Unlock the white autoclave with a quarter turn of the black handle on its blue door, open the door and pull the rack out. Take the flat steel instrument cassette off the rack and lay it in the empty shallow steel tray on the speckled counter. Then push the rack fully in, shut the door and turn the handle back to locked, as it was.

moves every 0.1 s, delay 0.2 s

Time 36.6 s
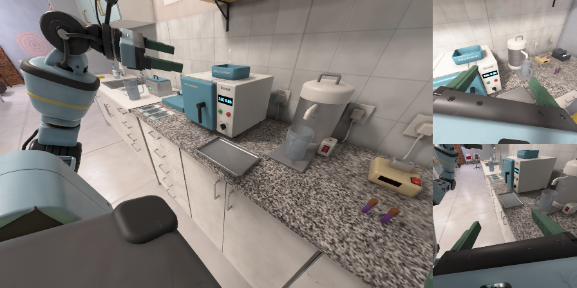C534 R558540268455531584584482552110e599594197 L471507368588522542535530411110e391562326

hold
L499500501
L496502507499499500500
L491505516498498499500
L486509526498498499500e505509502
L482514535497497499500e509512504
L479520542495496499500e510514504
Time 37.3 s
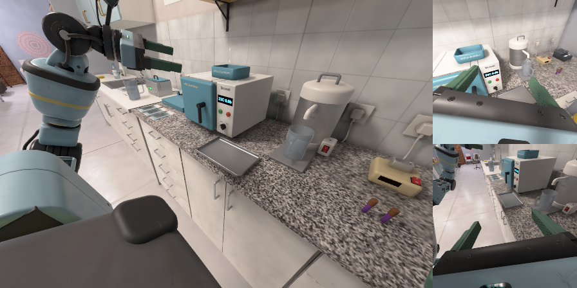C534 R558540268455531584584482552110e599594197 L469508371587522543537528411110e391563326

L477528545494497500500e512515505
L478537547493498500500e514517505
L482544546492498501500e516516506
L486550544491499501500e518516506
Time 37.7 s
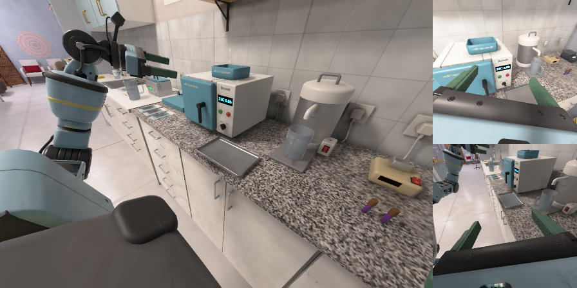C534 R558540268455531584584482552110e599594197 L461516388586525545540522411110e395569328

L492553538491501502500e520514507
L498554531492503502500e520513507
L503551524493504502500e519511506
L506547518493504502500e518509506
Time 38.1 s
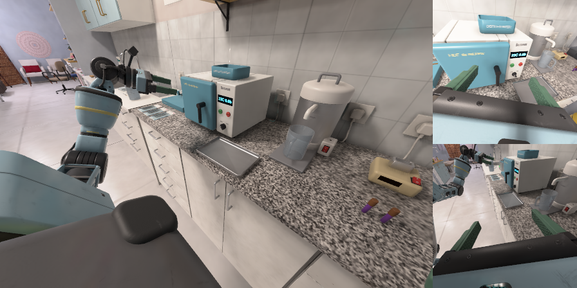C534 R558540268455531584584482552110e599594197 L455537407585531541540511409110e403576331

L507538513494504502500e515506505
L507530508495503502500e511504504
L505519504497502501500e507502502
L503509502
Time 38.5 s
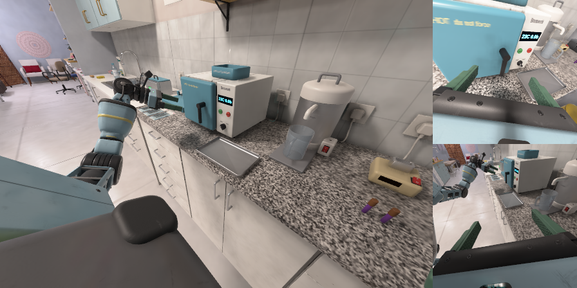C534 R558540268455531584584482552110e599594197 L457557415587537532534502406110e411579333

L501503501
L500501500
hold
hold
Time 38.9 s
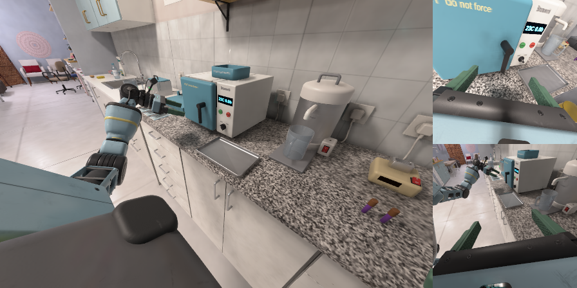C534 R558540268455531584584482552110e599594197 L458563416587539529532500405110e413580334

L512508504500498501464
L525516508499495503460
L531520510499495503460
L529518510499495502460
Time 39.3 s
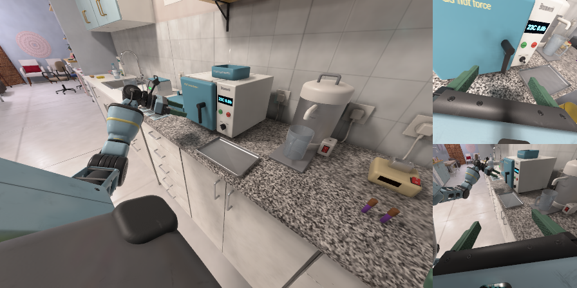C534 R558540268455531584584482552110e599594197 L462565417586540531534500406100e414581334

L528517510499496502460
L527515510e518505504
L521511509
L515508506
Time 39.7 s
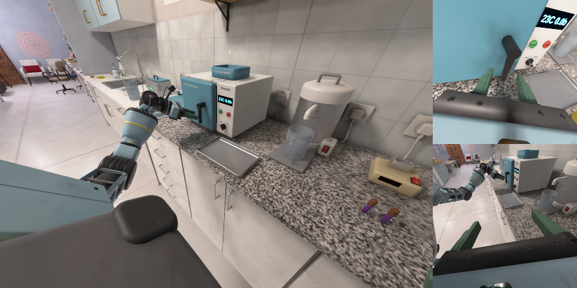C534 R558540268455531584584482552110e599594197 L476573422582544536540500408038e421585335

L506503503
hold
L500500500
L500500500500500500461
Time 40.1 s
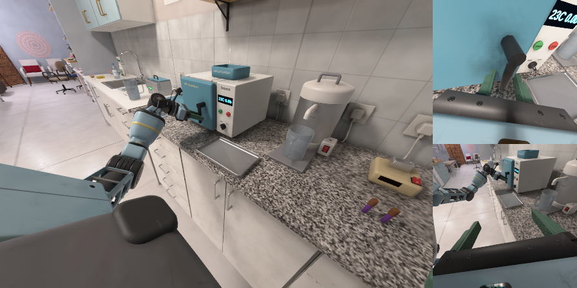C534 R558540268455531584584482552110e599594197 L479575424583544536540500408039e424585335

hold
hold
hold
hold
hold
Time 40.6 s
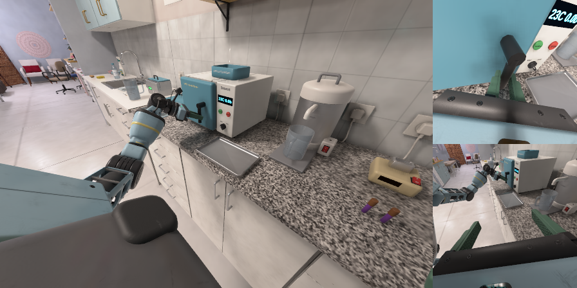C534 R558540268455531584584482552110e599594197 L480576424583544535539500408018e424585335

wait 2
L495500503505500505500
L490500504510502510500
L487499505512503512500
L488499505513502512500
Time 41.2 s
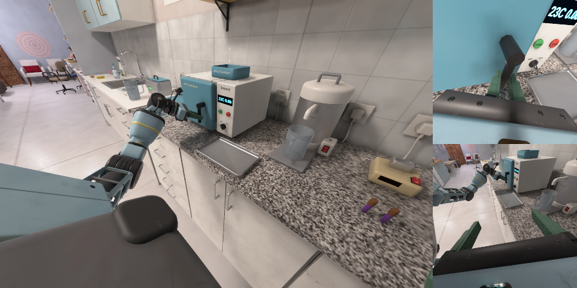C534 R558540268455531584584482552110e599594197 L479576424581546537539507408018e423585335

L489498506513502512500
L489498506513501512500e494497499
L490497507513501512500
L492497507513500512500
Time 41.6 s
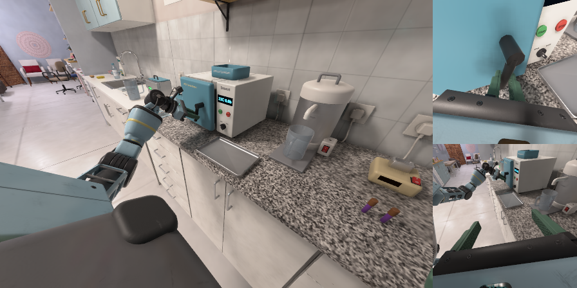C534 R558540268455531584584482552110e599594197 L474575426574552543531531410018e419582335

L493496508514499511500
L493496508514499511500
L493495507514499511500
L494495507514499511500
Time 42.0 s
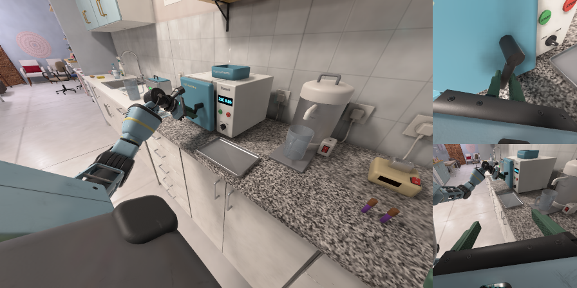C534 R558540268455531584584482552110e599594197 L471574429565555553523552418017e417581335

L494495507514499512500
L494494507514499512500e495501498
L495494506514499511500
L495494506514499511500
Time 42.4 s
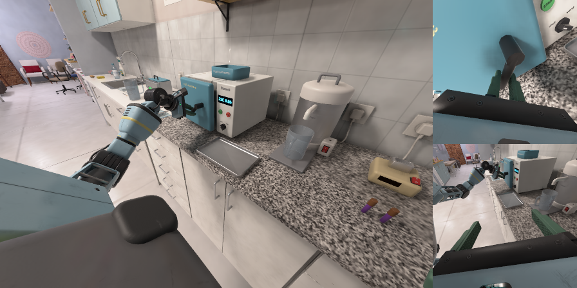C534 R558540268455531584584482552110e599594197 L469571431555553564512571430017e413580334

L495493506515500512500
L495493505515500512500
L496493505514499511500
L497492505514499511500
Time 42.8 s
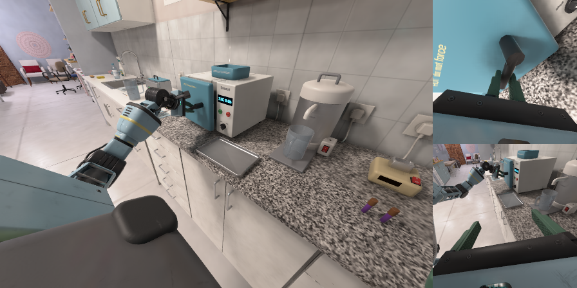C534 R558539268455531584584482552110e599594197 L467567433546548574498584446017e411579333

L497492504514500511500e496502497
L497492504515500512500
L498491503515500512500
L499492503514500511500
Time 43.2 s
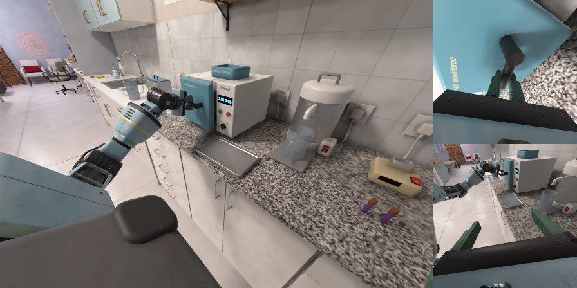C534 R558539268455531584584482552110e599594197 L466563434538539584481592466017e407579332

L499496502509500506500
L499499502504500502500
hold
hold
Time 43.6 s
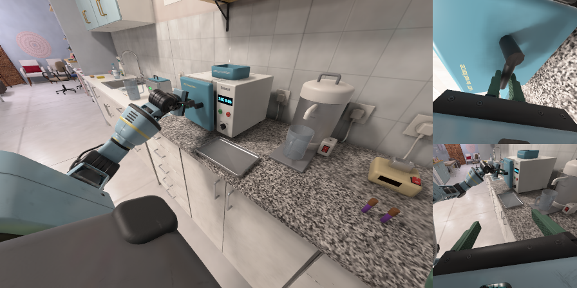C534 R558539268455531584584482552110e599594197 L466561434534533588473593476018e406579331

L486502498501505500500
L474503494500511500500e472493485
L466503494499513500500e473494484
L464502497499513500500e482498487
L464501501500513500500
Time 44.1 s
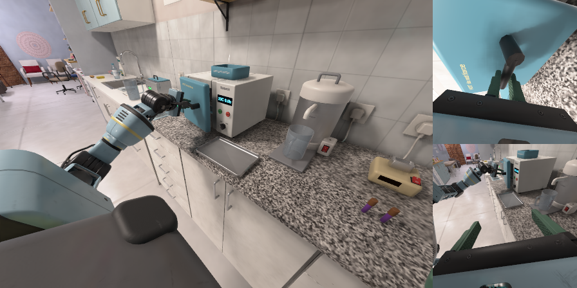C534 R558540268455531584584482552110e599594197 L461561432544532584471593480018e399577328

L465500505500512499500
L465500509500512499500
L467499512500511499500
L472498513500508498500
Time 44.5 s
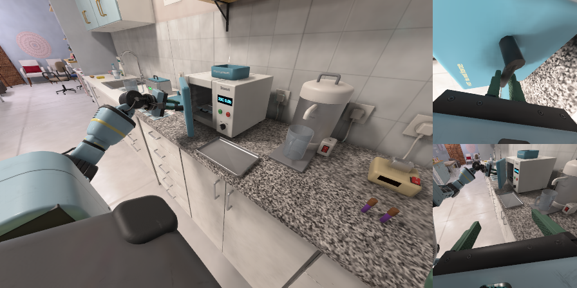C534 R558540268455531584584482552110e599594197 L448562430563533570465593487018e394576324

L480498513499505498522
L489497510499501499500
hold
hold
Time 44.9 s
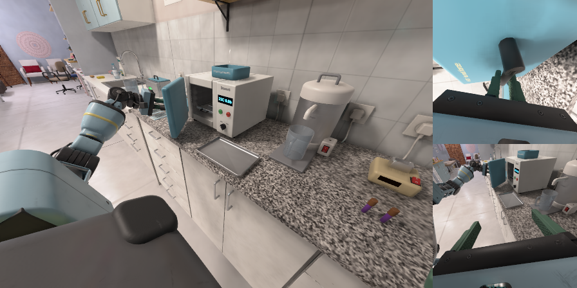C534 R558540268455531584584482552110e599594197 L437561433575532557464593495028e397569329

L497498498
L485494488
L472490477
L473493466500497499500e491530480
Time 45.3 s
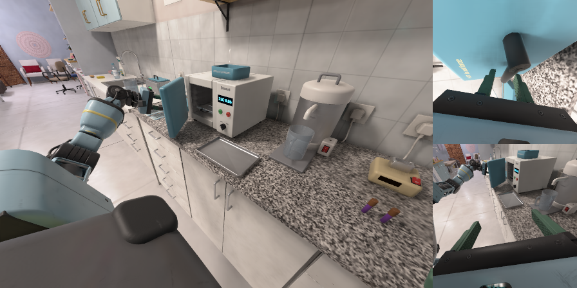C534 R558540268455531584584482552110e599594197 L436561433574532558464593494040e396569328

L480501459499494498500e496544474
L487510456498492498500
L493515453498490498496
L499518451498489497500
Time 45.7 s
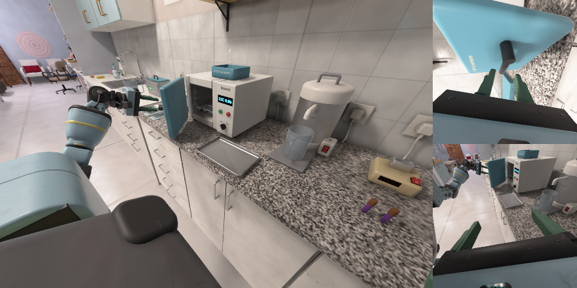C534 R558540268455531584584482552110e599594197 L426559420572532562466594491040e392581320

L506518452498488497487
L519519462498487497500e511538464
L535518475498487497487e516531475
L546516485498488496500e519524485
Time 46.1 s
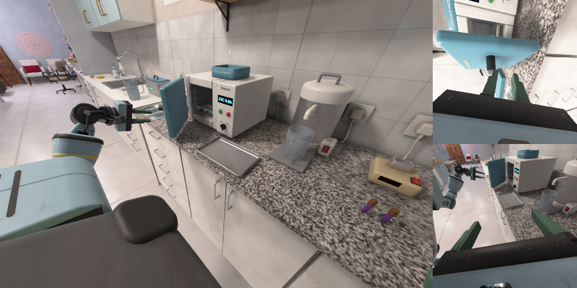C534 R558540268455531584584482552110e599594197 L426567398560531574472594483023e394604298

L550515488498488496491e521520492
L545514499498488497500e524516503
L538512516499488497500e528510515
L522510531499490497500e525503521
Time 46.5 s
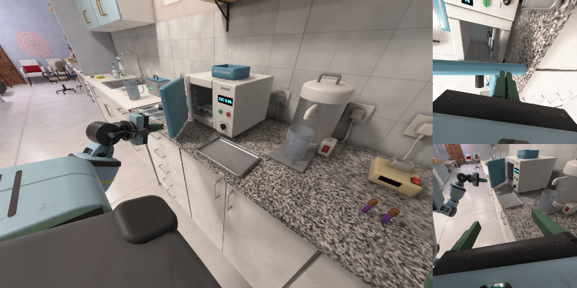C534 R558540268455531584584482552110e599594197 L445574391546531583481595475000e402613295

L504508539499492498500
L483504532499495499500
L465501517
L453501512
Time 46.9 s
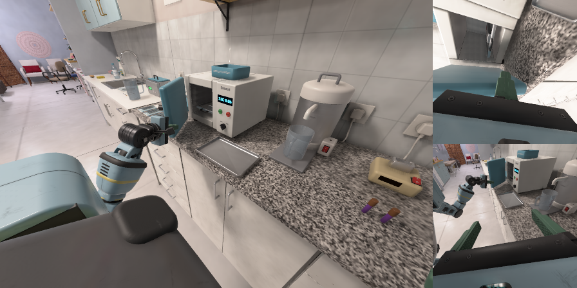C534 R558540268455531584584482552110e599594197 L452577403536531588488595472000e409613302

L453501515e484492497
L455501517e487491501
L457501519e487488504
L460501520
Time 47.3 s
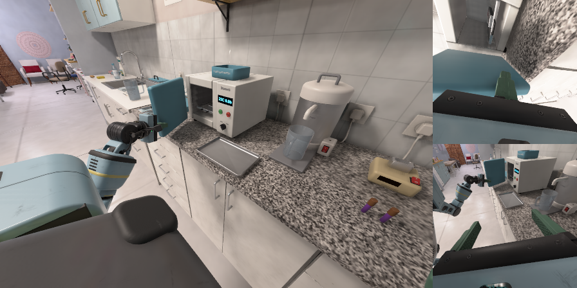C534 R558540268455531584584482552110e599594197 L434577408535530589489595472000e403610301

L466500515
L473500513
L479499512
L486500509
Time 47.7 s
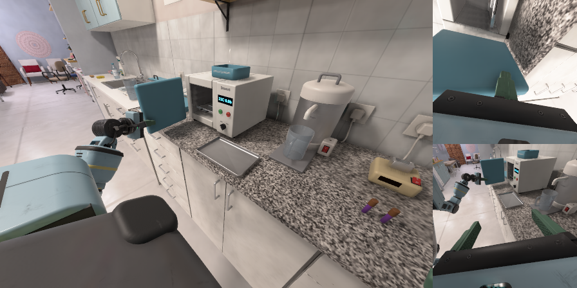C534 R558540268455531584584482552110e599594197 L420578414535531588489595471000e399605302

L493500504
hold
hold
L503500499
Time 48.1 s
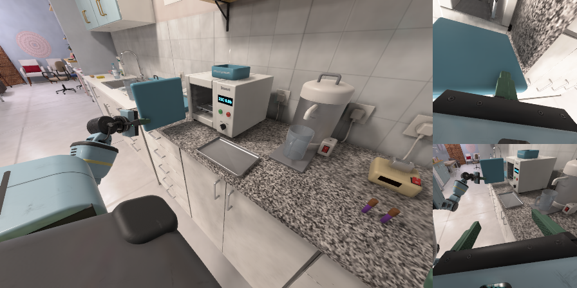C534 R558540268455531584584482552110e599594197 L414578418535531588489595471000e397603304

L520500493500502500500e506507498
L538500487499504500510e509509498
L546498493499504500508
L548496503500504500512
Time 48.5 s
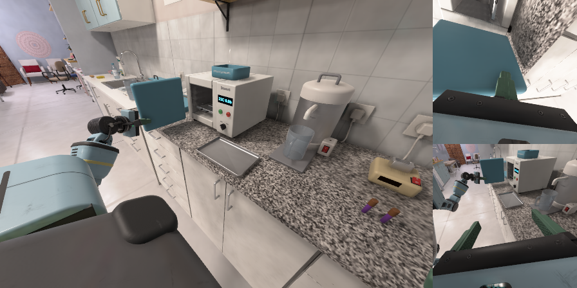C534 R558540268455531584584482552110e599594197 L417578417536531588488595471000e398604304

L547495514500504500500
L544495520500503500506e513490525
L543494523500503500500e516488527
L542494524499503500507e517486528
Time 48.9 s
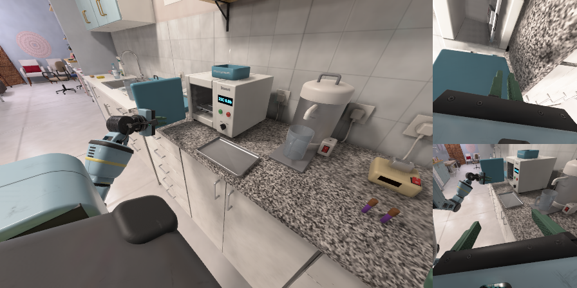C534 R558540268455531584584482552110e599594197 L437576417541532586486595471012e402603308

L542494524500503500500e519485528
L543495524500504500507e522485526
L543494524500504500500e525484526
L539493522500503500500e526485523
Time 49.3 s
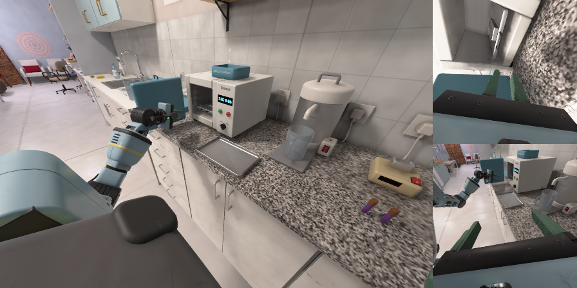C534 R558540268455531584584482552110e599594197 L455574428544532584485595472025e409598320

L525496513
hold
L500501500
hold
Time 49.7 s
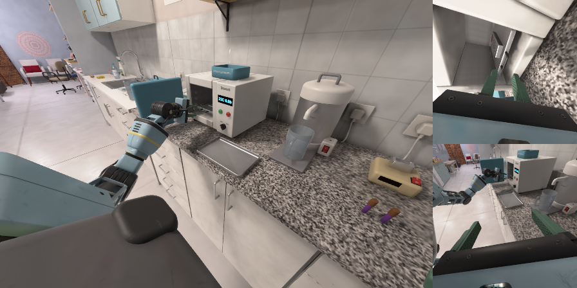C534 R558540268455531584584482552110e599594197 L471571436548532582484595472032e419592329

L501501503
L507505513
L514509523
L516511526
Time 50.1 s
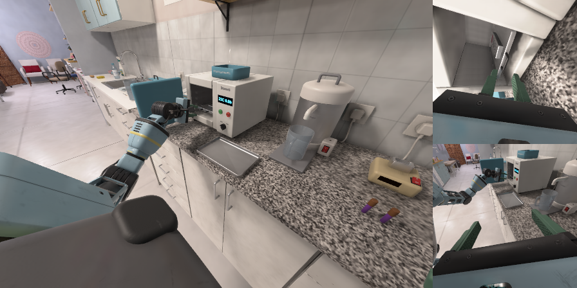C534 R558540268455531584584482552110e599594197 L471572437548532582484595472032e420591331

L515510524
L511507519
L508506515
L506504510
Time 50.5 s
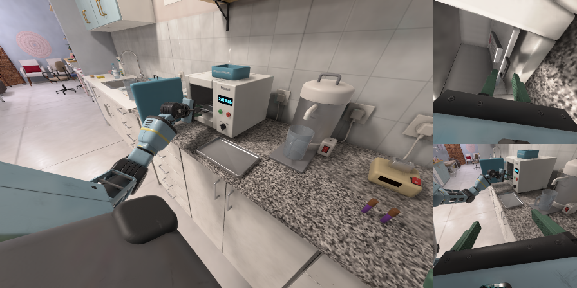C534 R558540268455531584584482552110e599594197 L477576447548533582484595472032e427588334

L504503506
hold
hold
hold
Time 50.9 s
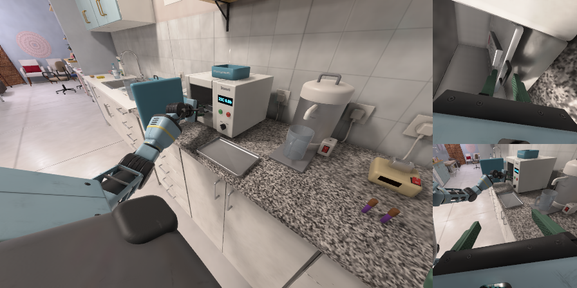C534 R558540268455531584584482552110e599594197 L480578452548533582484595472032e432585337

L500500500500500500468
hold
hold
hold
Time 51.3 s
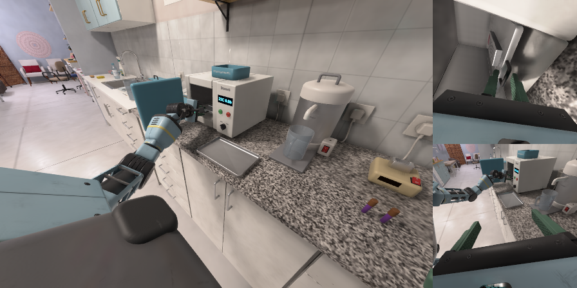C534 R558540268455531584584482552110e599594197 L480578452548532582484595472012e432585337

hold
hold
hold
hold
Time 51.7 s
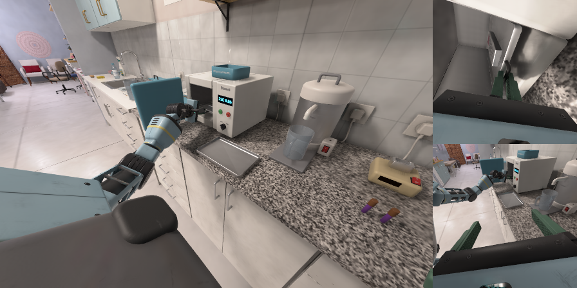C534 R558540268455531584584482552110e599594197 L480578452548532582482595473008e432585337

L492499493e494507496
L484499484e483512490
L474499475e471515484
L469500470e465515480
L466500467e463515477
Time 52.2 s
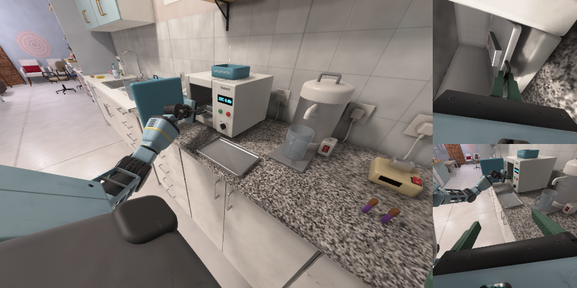C534 R558540268455531584584482552110e599594197 L475578447548532582482595474008e424590333

L465500467e466513476
L465500467e470512475
L465500467e474512474
L466500468e479512474
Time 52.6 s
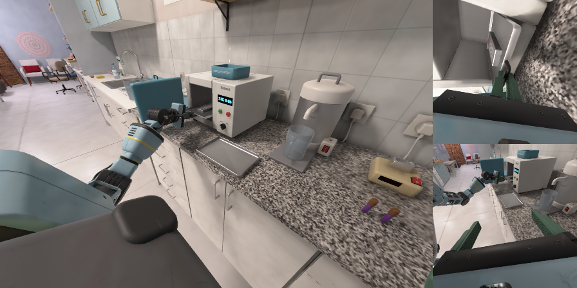C534 R558540268455531584584482552110e599594197 L463577435548531582482595474008e412594325

L468500470e483512475
L473500477e488509480
L480500484e492506486
L489500492e497503494
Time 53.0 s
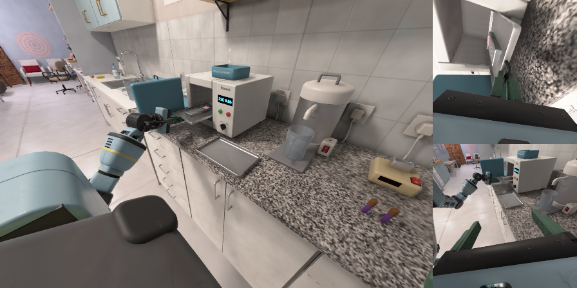C534 R558540268455531584584482552110e599594197 L450578421548532582481595474008e402600313

hold
L497500501
hold
L497500501498499498522
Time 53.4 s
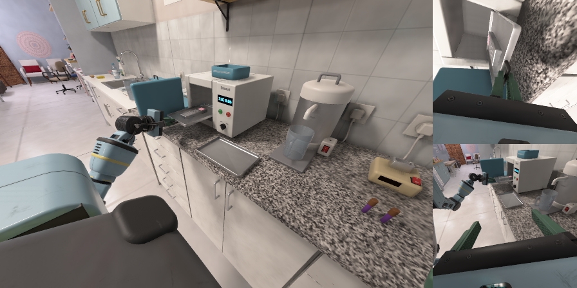C534 R558540268455531584584482552110e599594197 L445578416548532582481595474008e400602309

hold
L498500501
hold
L499499498499499499500
L492492487497498498500
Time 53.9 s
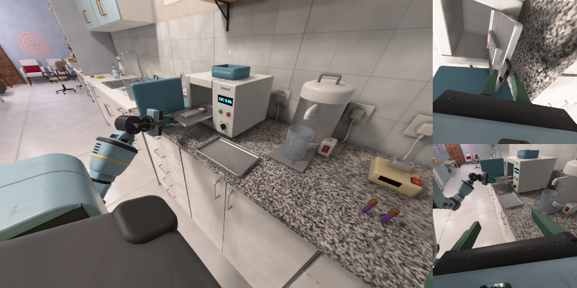C534 R558540268455531584584482552110e599594197 L444577416548532582483595473030e400602309

L486485476495497497508
L489482482491495495500
L496483494488493492513
L500483501487491492500
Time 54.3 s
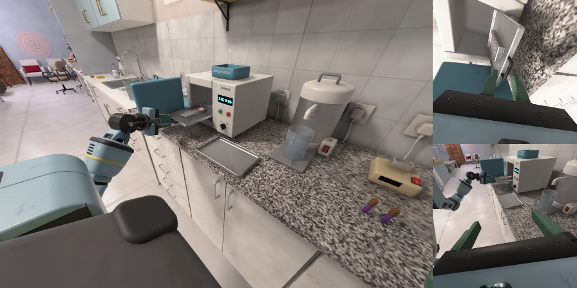C534 R558540268455531584584482552110e599594197 L441574411547534582486594469030e398602307

L500484501486491492519
L500482500487492491500e502482519
L501484500487493491505e502481518
L502485502486492492500e500478518
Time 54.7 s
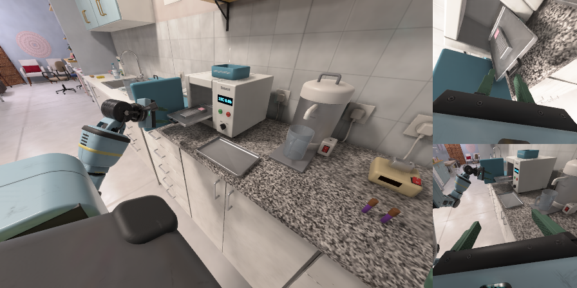C534 R558540268455531584584482552110e599594197 L440566410542544580502587451049e397595313

L502487503487492492504
L505491505487492492500
L508495508487492492504
L510498512487492492500
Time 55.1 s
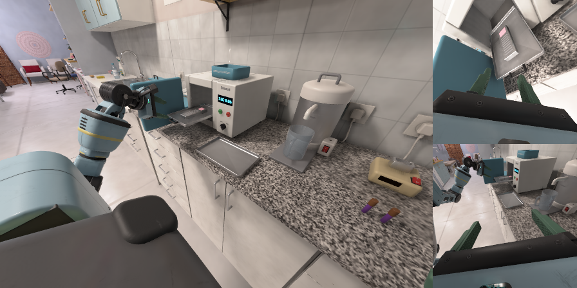C534 R558540268455531584584482552110e599594197 L440560410539554575519574436058e397587321

L512501513487492491504
L512502513487492491500
L513502513487492491503
L513502513487492492500e508478513
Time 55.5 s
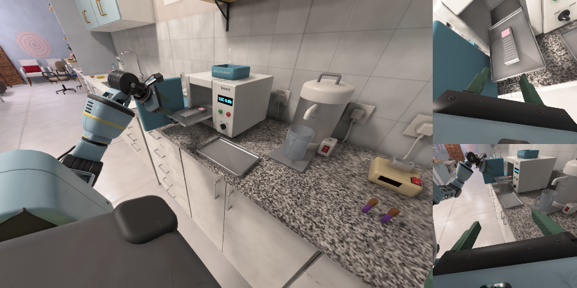C534 R558540268455531584584482552110e599594197 L445559416538565566538554425066e398573328

L513502514487492492504e511480513
L513502514488492491500
L512501514488492491504
L513501513487492491500
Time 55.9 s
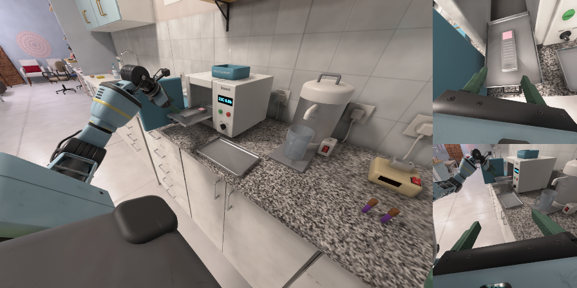C534 R558540268455531584584482552110e599594197 L451560421538572558554533422073e403564334

L514501514487492492503
L514501514488492492500
L513500512489493492500
L508500507493495495500
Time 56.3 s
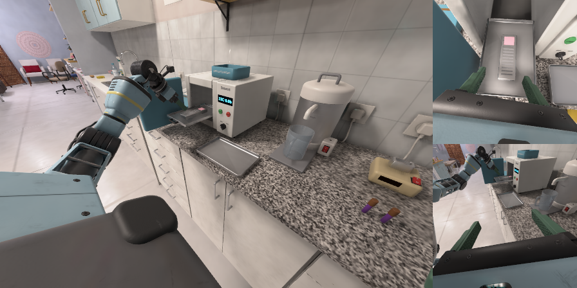C534 R558540268455531584584482552110e599594197 L455561427541577549565513425080e412562339

hold
hold
hold
hold
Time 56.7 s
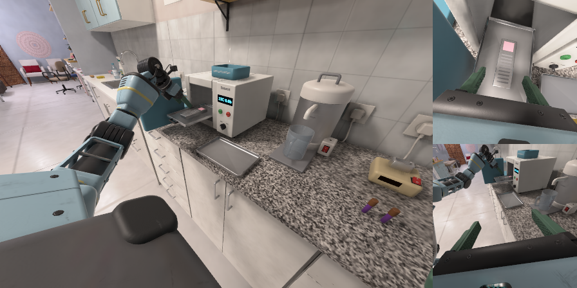C534 R558540268455531584584482552110e599594197 L459561430544579543570500429080e420559343

L504510504495499505500
L508519507491499509500
L512522508490499510500
L510522507491498510500
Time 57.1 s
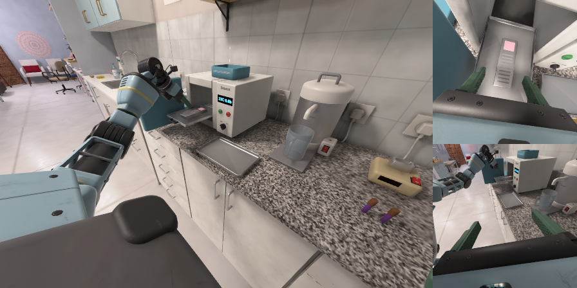C534 R558540268455531584584482552110e600594197 L460564431540583540571500430080e426557344

L507520505494498507500
L504518503
L501513502
L500508501500500500500
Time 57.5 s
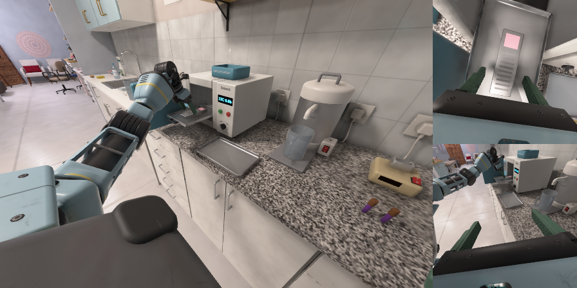C534 R558540268455531584584482552110e599594197 L463573433529591531572500431080e434553346

hold
L501501499
L501500500500500500460
L500500500500500500460
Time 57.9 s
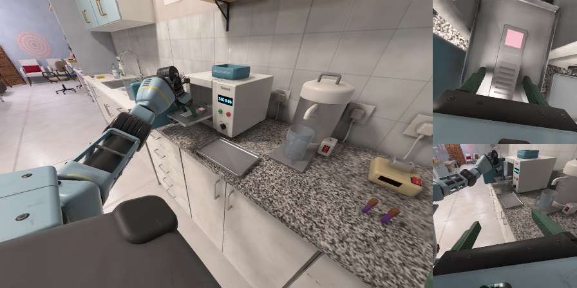C534 R558540268455531584584482552110e599594197 L464576434529591531572500431080e434554346

L500500500500500500460
L500500500500500500460
L500500500500500500460
L500500500500500500490
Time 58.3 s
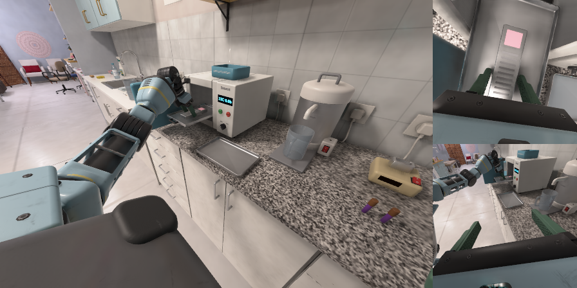C534 R558540268455531584584482552110e599594197 L464576434529591531572500431051e434554346

L500500500500500500490
L500500500500500500490
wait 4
L497488497
L493477493
L484476484
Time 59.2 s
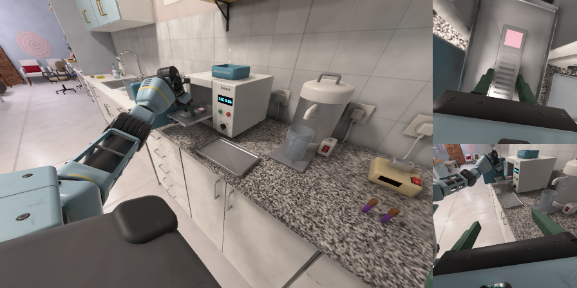C534 R558540268455531584584482552110e599594197 L464576433529591531572500431049e434554346

L475484475
L469490471e460516489
L470493471e461512487
L482496481e476507491
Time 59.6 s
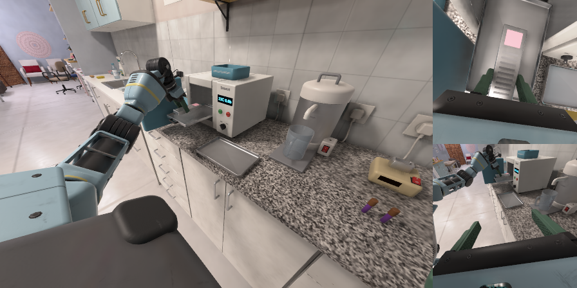C534 R558540268455531584584482552110e599594197 L456567426529591531573501431049e425555344

L493498492e492502497
hold
L500500501
L501500499500502500500
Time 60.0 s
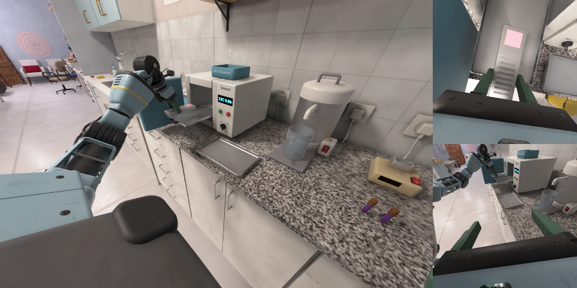C534 R558540268455531584584482552110e599594197 L449565419529591531572500431049e415559341

L509500491500508500500
L519501483500514500500e494502497
L523501479500518500500e492499497
L522501479500519499500e495500498
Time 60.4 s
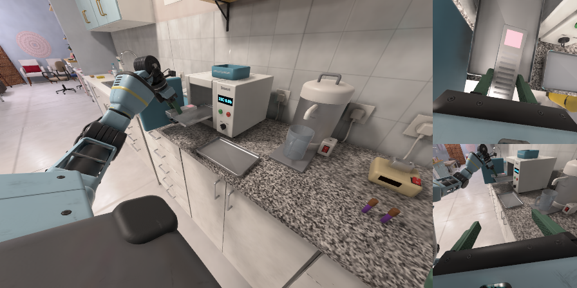C534 R558540268455531584584482552110e599594197 L452566417531591528567500425049e415559341

L522501479500519499500e495499498
L523502478499518500500e497498499
L523501478500518500500
L523501479500518499500
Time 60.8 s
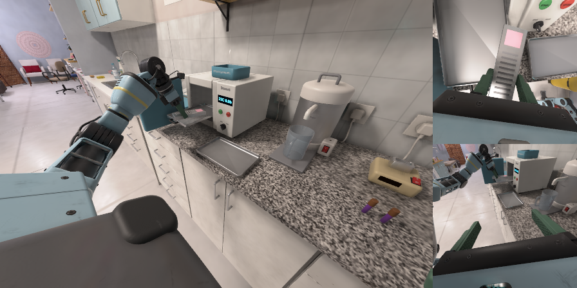C534 R558540268455531584584482552110e599594197 L462566408538591519544500410049e412559340

L522502479499518500500e502500500
L523503479499519500500e505499502
L524504480500519500500e506501502
L525508481500518500500e506501502
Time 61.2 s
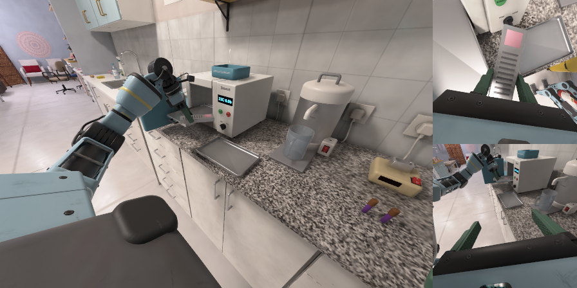C534 R558540268455531584584482552110e599594197 L472567398541591508518500402049e413559340

L526511482500518499500e508502503
L527514483500518499500
L529518484500518500500
L530519486500518500500
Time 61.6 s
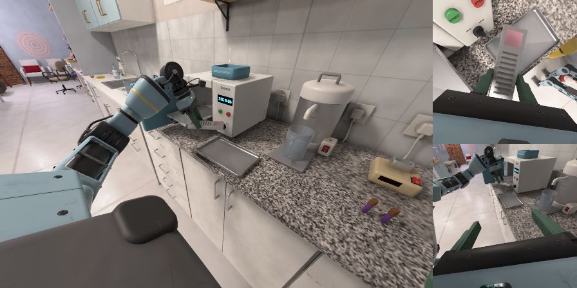C534 R558539268455531584584482552110e599594197 L483571390542591496490500400049e416559341

L531521485500519500500
L531522484500518500500e520508503
L532526481500516500500e516506502
L531527480500513499500
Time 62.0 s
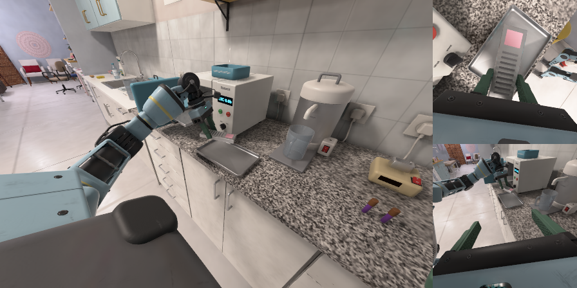C534 R558539268455531584584482552110e599594197 L496580384539591485463500407049e424564343

L519518486499507499500
L506506495
hold
L500499500500500500500
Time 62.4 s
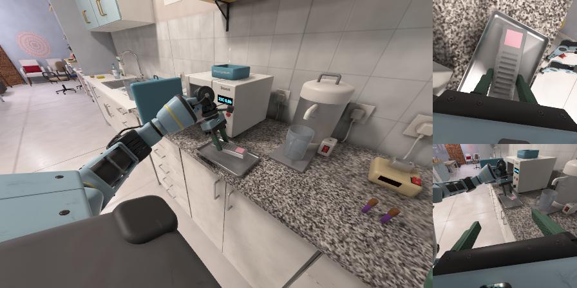C534 R558540268455531584584482552110e599594197 L506589377536591478449500414049e430567343

L500502500
L500513500
L499523500
L500521500
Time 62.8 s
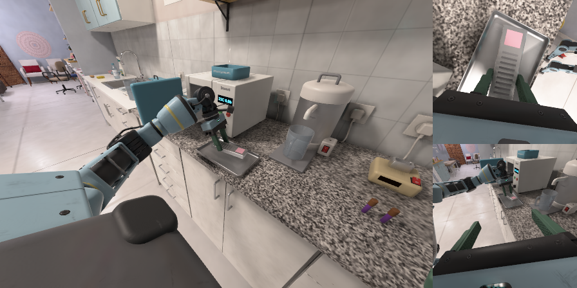C534 R558540268455531584584482552110e599594197 L506591377536591478449500414049e430568343

L500513500
L500505500
L500503500500500500521
L500503500
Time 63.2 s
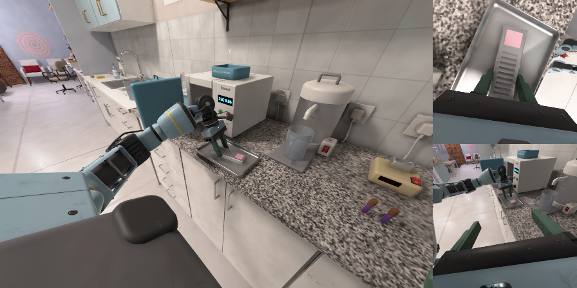C534 R558540268455531584584482552110e599594197 L506597377537591479449500414049e429570343

hold
hold
hold
hold
L497479501501500500500
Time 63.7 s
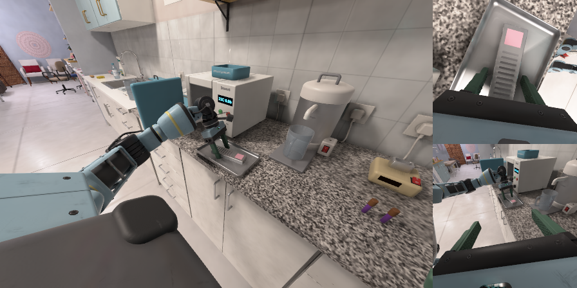C534 R558540268455531584584482552110e599594197 L506598377537591479449500414070e429571342

L492460502503500499488
L478462504509500497500
L463477505514500496478
L455486507516500494500
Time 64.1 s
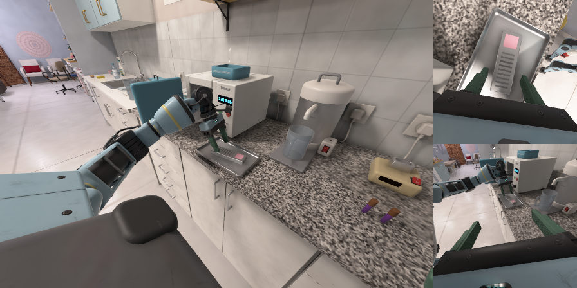C534 R558540268455531584584482552110e599594197 L502586378538591484449506414058e425566343

L456491507516500494489
L459492506516500494500
L461491506515500495491
L461491507515500495500e452438463
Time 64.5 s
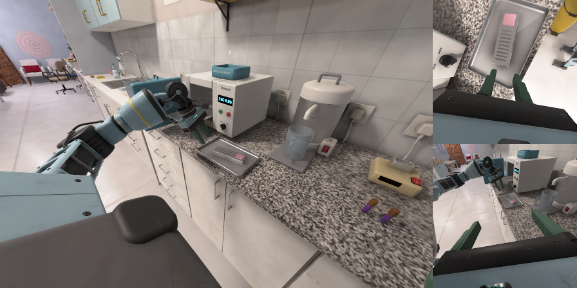C534 R558540268455531584584482552110e599594197 L485582381545589504451529418036e406560336

L460492508516500494492e460434457
L459493512517500494500e470447458
L460494515517500494493e477465462
L463495519517499494500e482484470
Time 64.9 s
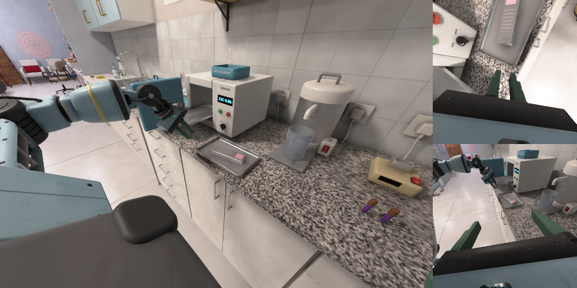C534 R558540268455531584584482552110e599594197 L468578384552582525454551427019e385536321

L464497522517499494497
L466499524517500494500
L468500526517500494492
L470500527517499494500
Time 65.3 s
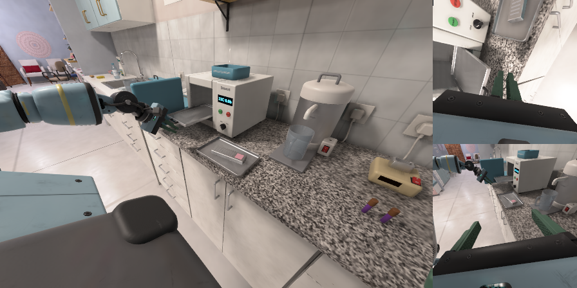C534 R558540268455531584584482552110e599594197 L450576394559566547461574445008e375528305

L470500527517499494500
L481500527515500496500
L496500528511500497500
L509501526
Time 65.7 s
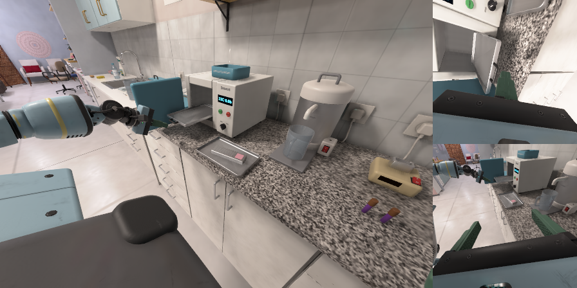C534 R558540268455531584584482552110e599594197 L439576404563550560467587463000e372535302

L515500521502500500500
L521500521
L527500525
L532501530
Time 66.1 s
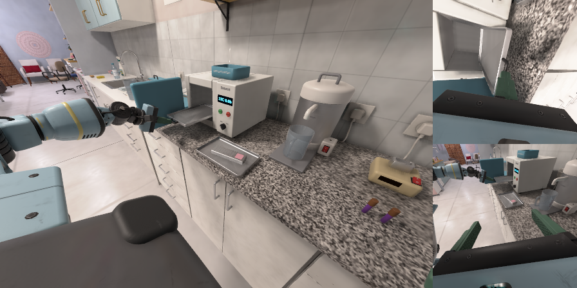C534 R558540268455531584584482552110e599594197 L443576414564544563468590469000e375541309

L534501533
L535501534
L535501534
L535500534
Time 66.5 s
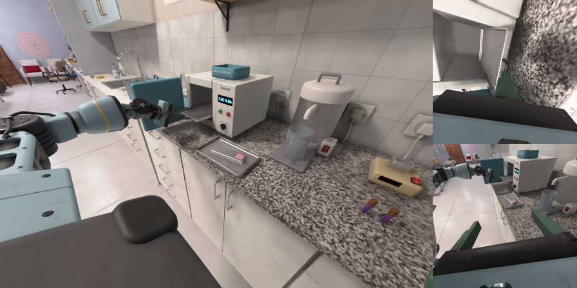C534 R558540268455531584584482552110e599594197 L456576427564544563468590469000e385545322

L535500534
L531500530e542508524
L525500524
L518499518
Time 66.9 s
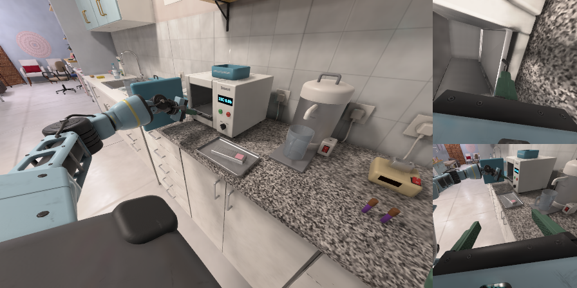C534 R558540268455531584584482552110e599594197 L471576442564544563469590469000e402552335

L514500514
L509500509
L504500504
hold
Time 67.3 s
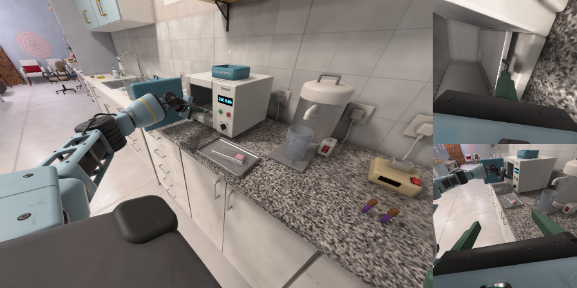C534 R558540268455531584584482552110e599594197 L478576449564544563468590469000e416554342

hold
L488498489500498500500
L472495474500496500500
L458490466500495500500
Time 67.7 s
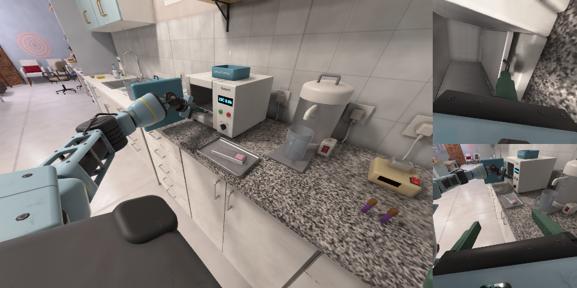C534 R558540268455531584584482552110e599594197 L478576448564544563468590469000e416554342

L456488465499495499500
L455486469499495500500
L453486473499495500500
L452484475499495500500
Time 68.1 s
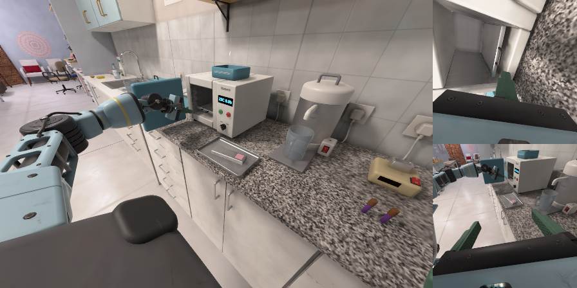C534 R558540268455531584584482552110e599594197 L461572435559544568471590466000e395549331

L452483475499495500500e469489465
L452483475500495501500e472492465
L452483476500495501500
L452483477499495500500
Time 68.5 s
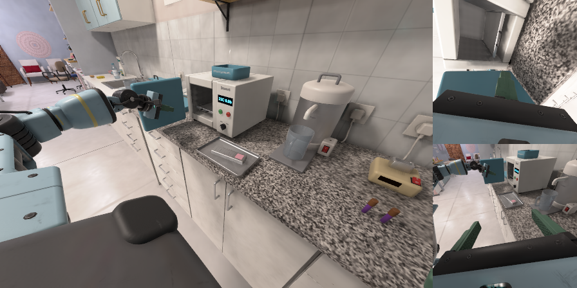C534 R558540268455531584584482552110e599594197 L438564422552545573474589463000e377542313

L453484476499495500500
L453484476499495500500
L452484478499495500500
L451485487500495501500
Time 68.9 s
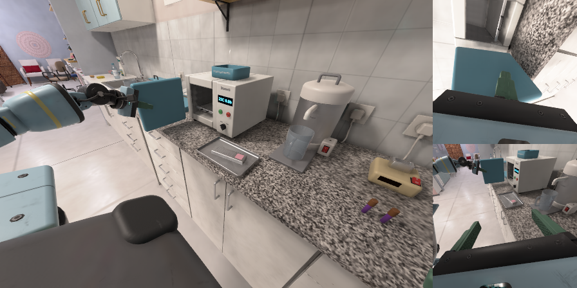C534 R558540268455531584584482552110e599594197 L417557412546546576477589461000e368539297

L449486499500494501500e496503490
L454490517499493500500e503505510
L461494533499493500500e510505527
L485498540e515503534
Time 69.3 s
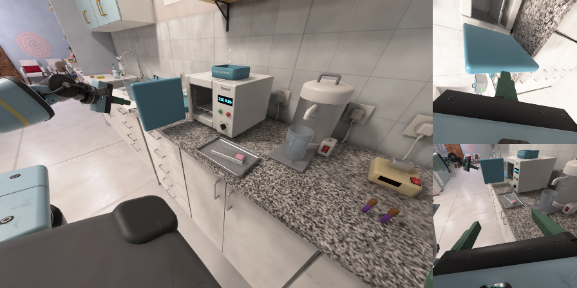C534 R558540268455531584584482552110e599594197 L398551410540546579479589459000e366538291

L509500538500498501500e518501537
L522500532
L524501523
L524500508
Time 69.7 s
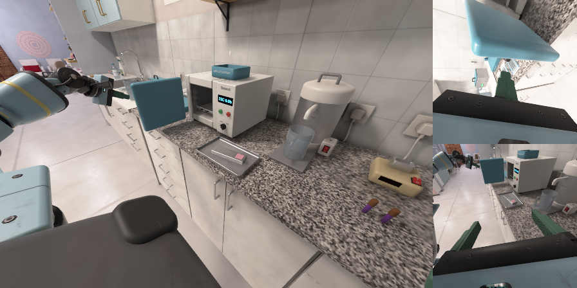C534 R558539268455531584584482552110e599593197 L394550425536547581481588457000e372540304

L523500493
L522499484
L524500481500501500500
L530501479500502500500e493495487
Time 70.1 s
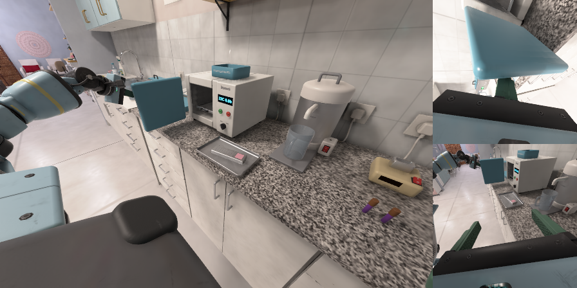C534 R558539268455531584584482552110e600593197 L404550427535547581481588457000e374539308

L537501477e494494488
L542501477500502500500
L545500477500502500500
L547500481499502500500
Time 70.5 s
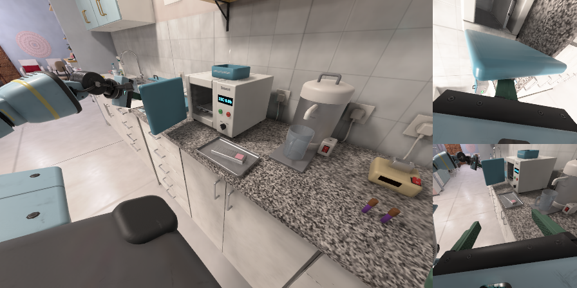C534 R558540268455531584584482552110e600594197 L418550417537547580480588458000e371536302

L549500484499503500500
L550501489500503499500e508506516
L551501494500503499500
L551500499500503500500
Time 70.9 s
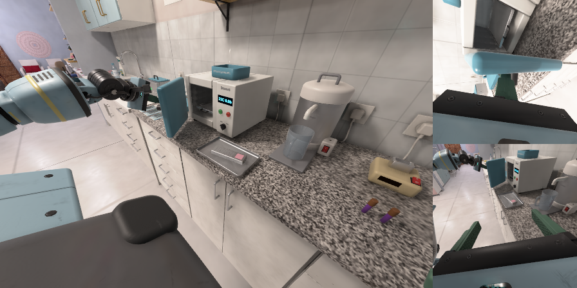C534 R558540268455531584584482552110e599594197 L441550410540547579479588458000e373534305

L552500504500504500500
L551500509500504500500
L549500514500504500500
L548500519500504500500
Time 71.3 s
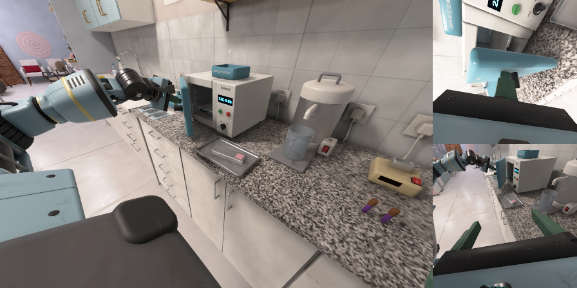C534 R558539268455531584584482552110e599594197 L460550410543547577477588459000e379538315

L545500522500504500500
L534500519
L522500514501502500500
L513499511
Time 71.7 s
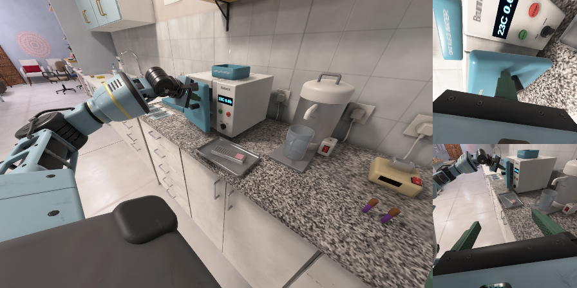C534 R558539268455531584584482552110e599593197 L480550418547548574475588460000e395548331

L511499510500501500500e514503508
L508499507500501500500e509500505
Le502499501
hold
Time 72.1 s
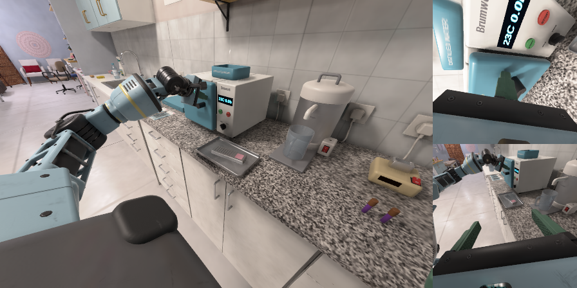C534 R558540268455531584584482552110e599594197 L486550423548547574474588460000e404551336

hold
L487501487500500500516
L473502476501499500531
L463505481503496500500
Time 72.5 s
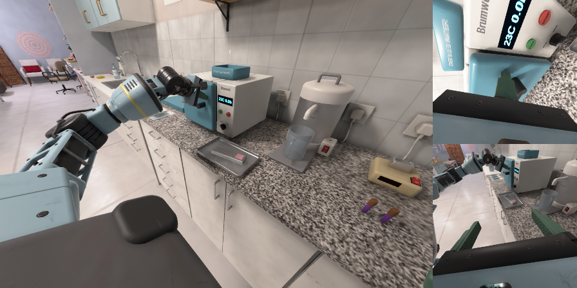C534 R558540268455531584584482552110e599594197 L486550423549547574474588461000e404551337

L463511495505492500523
L468516512507489500500
L475517522508488501500
L485516527506491501500
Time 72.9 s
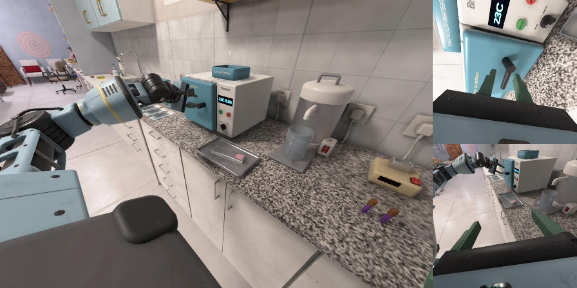C534 R558540268455531584584482552110e599594197 L471553418542543580477590464038e390545327

L495514528504494500500
L503513527502497500500
L507511524501499501503
L506507517
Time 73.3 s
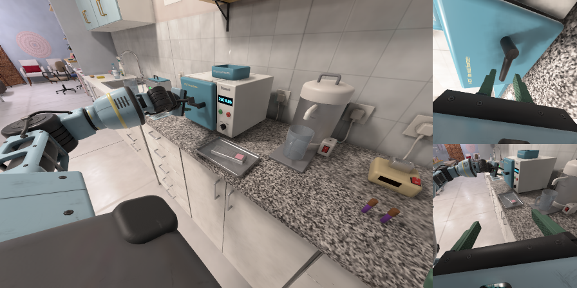C534 R558540268455531584584482552110e599594197 L466561430531536588480593469038e393549329

L504504511
hold
hold
hold
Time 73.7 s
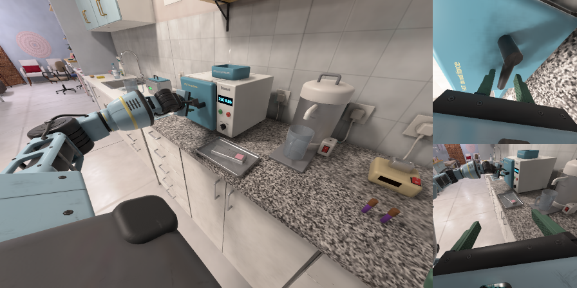C534 R558540268455531584584482552110e599594197 L468563436531536588480593469041e397552332

L500500500500500500460
hold
hold
hold
L501501500500500500500
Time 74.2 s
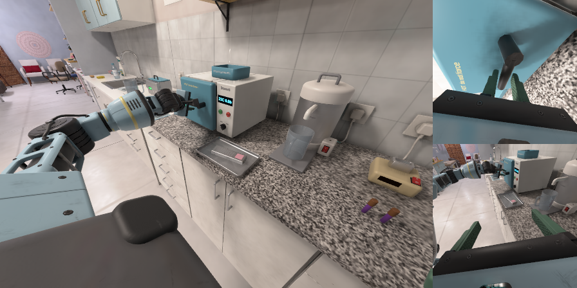C534 R558540268455531584584482552110e599594197 L468562436531536588480593469018e397552332

hold
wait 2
L502505500495500495500
L503509500489500489500
L504511499487501487500
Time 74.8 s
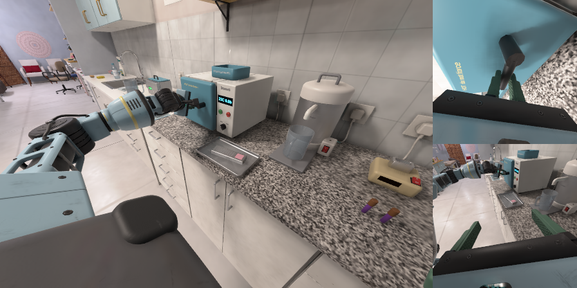C534 R558540268455531584584482552110e599594197 L468563436531536588481593468018e398552333

L505510499487501487500
L505510498487501487500
L506509498487501487500
L506509498487501487500
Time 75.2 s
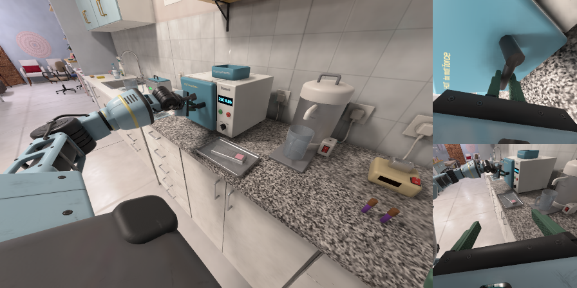C534 R558540268455531584584482552110e599594197 L469567435539546580498587451018e398552333

L507509498486500487500
L507508497486500487500
L508508497486500486500
L508507497486500487500
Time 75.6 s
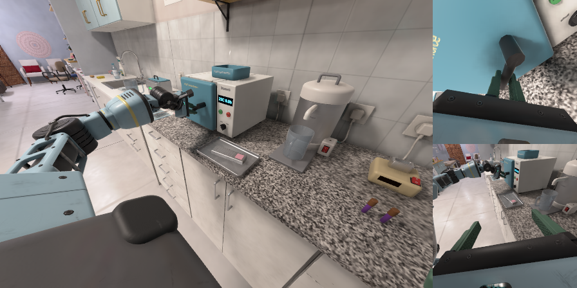C534 R558540268455531584584482552110e600594197 L471570433548552570514575435018e399552333

L508507497487500487500
L508506496487500487500e503500502
L509506496486500486500
L509505496486500487500
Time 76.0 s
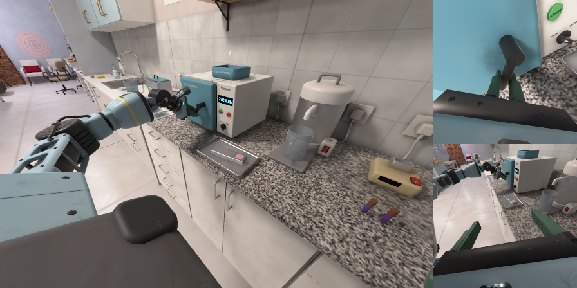C534 R558540268455531584584482552110e599594197 L473573431559554560526557423017e400553334

L509504496486500487500
L509503495486500487500
L509503495486500487500
L509502495486500487500
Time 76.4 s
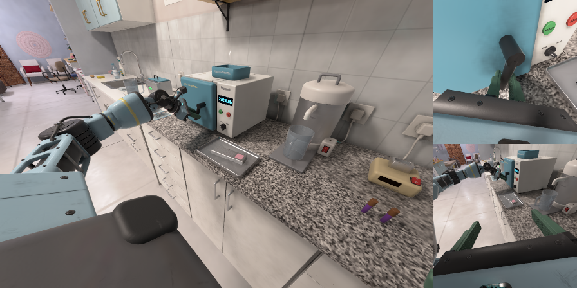C534 R558540268455531584584482552110e599594197 L476575428570552548536533413017e401554334

L509501495485500486500
L509501495486500487500
L508500496487500488500
L506500498491500492500
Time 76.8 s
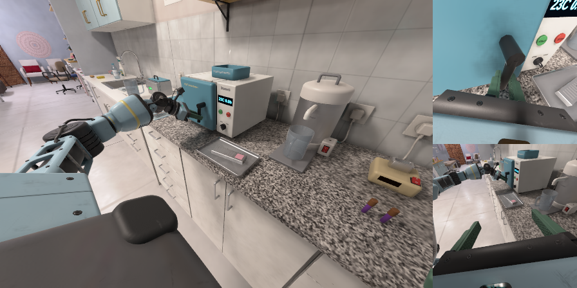C534 R558540268455531584584482552110e599594197 L479576425579547540539511409017e401556335

hold
hold
L502500502498500499515
hold
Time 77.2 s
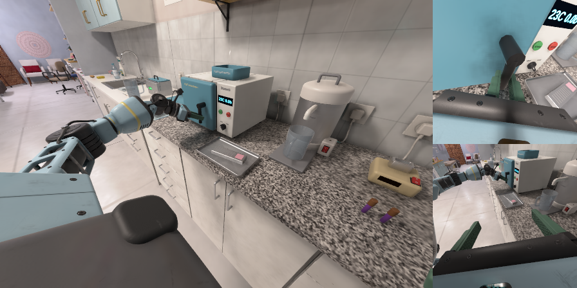C534 R558540268455531584584482552110e599594197 L480576424583543536540500408017e402557335

hold
hold
L497498498499500500508
L485492493
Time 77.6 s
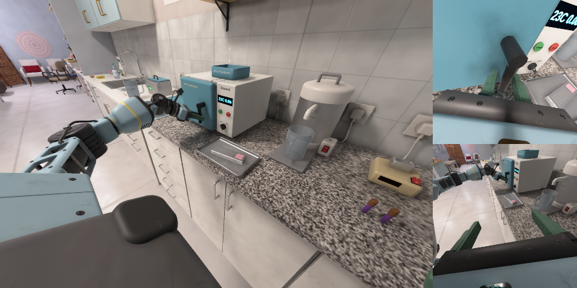C534 R558540268455531584584482552110e599594197 L480576424583543535540498408032e403557335

L472485487500500500520
L465481482500500502500
L466480479499500503530
L468480477499500504500
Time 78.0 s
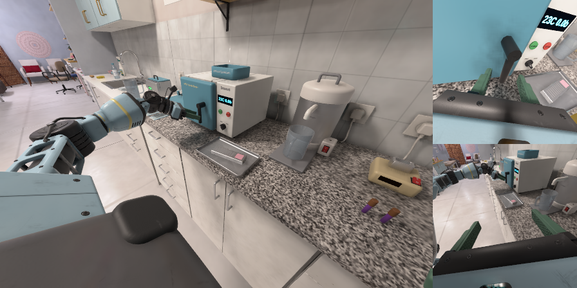C534 R558540268455531584584482552110e599594197 L473572421583544535540498408060e397553332

L469481476499500505535e475473475
L469481476499501506500e479475475
L471483478498501505500e483478477
L482490487e490487485
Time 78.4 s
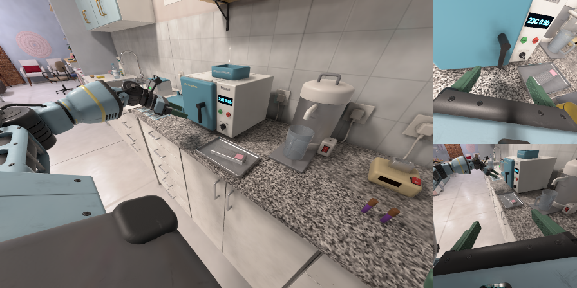C534 R558540268455531584584482552110e599594197 L457562409579550535540500409110e383538320

L494496496499500501500e497497496
hold
hold
hold
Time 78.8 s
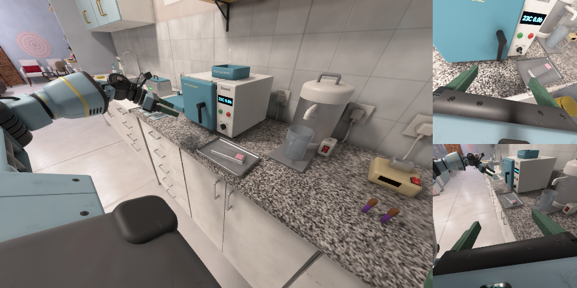C534 R558540268455531584584482552110e599594197 L452559406578553534540500408110e381535316

hold
L500500500
hold
hold
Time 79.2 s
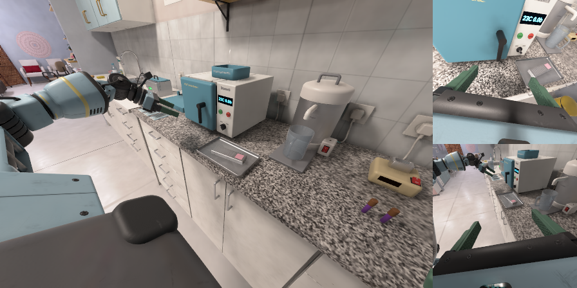C534 R558540268455531584584482552110e599594197 L452559406578553534540499408110e381535316

hold
hold
hold
hold
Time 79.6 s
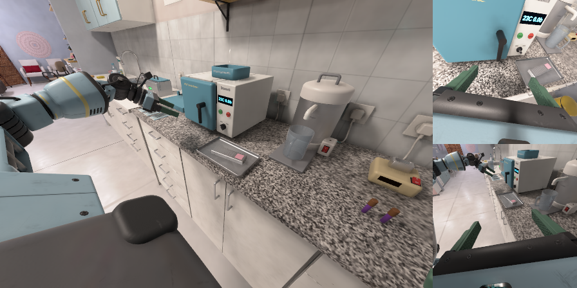C534 R558540268455531584584482552110e599594197 L452559406578553534540499408110e381535316

done
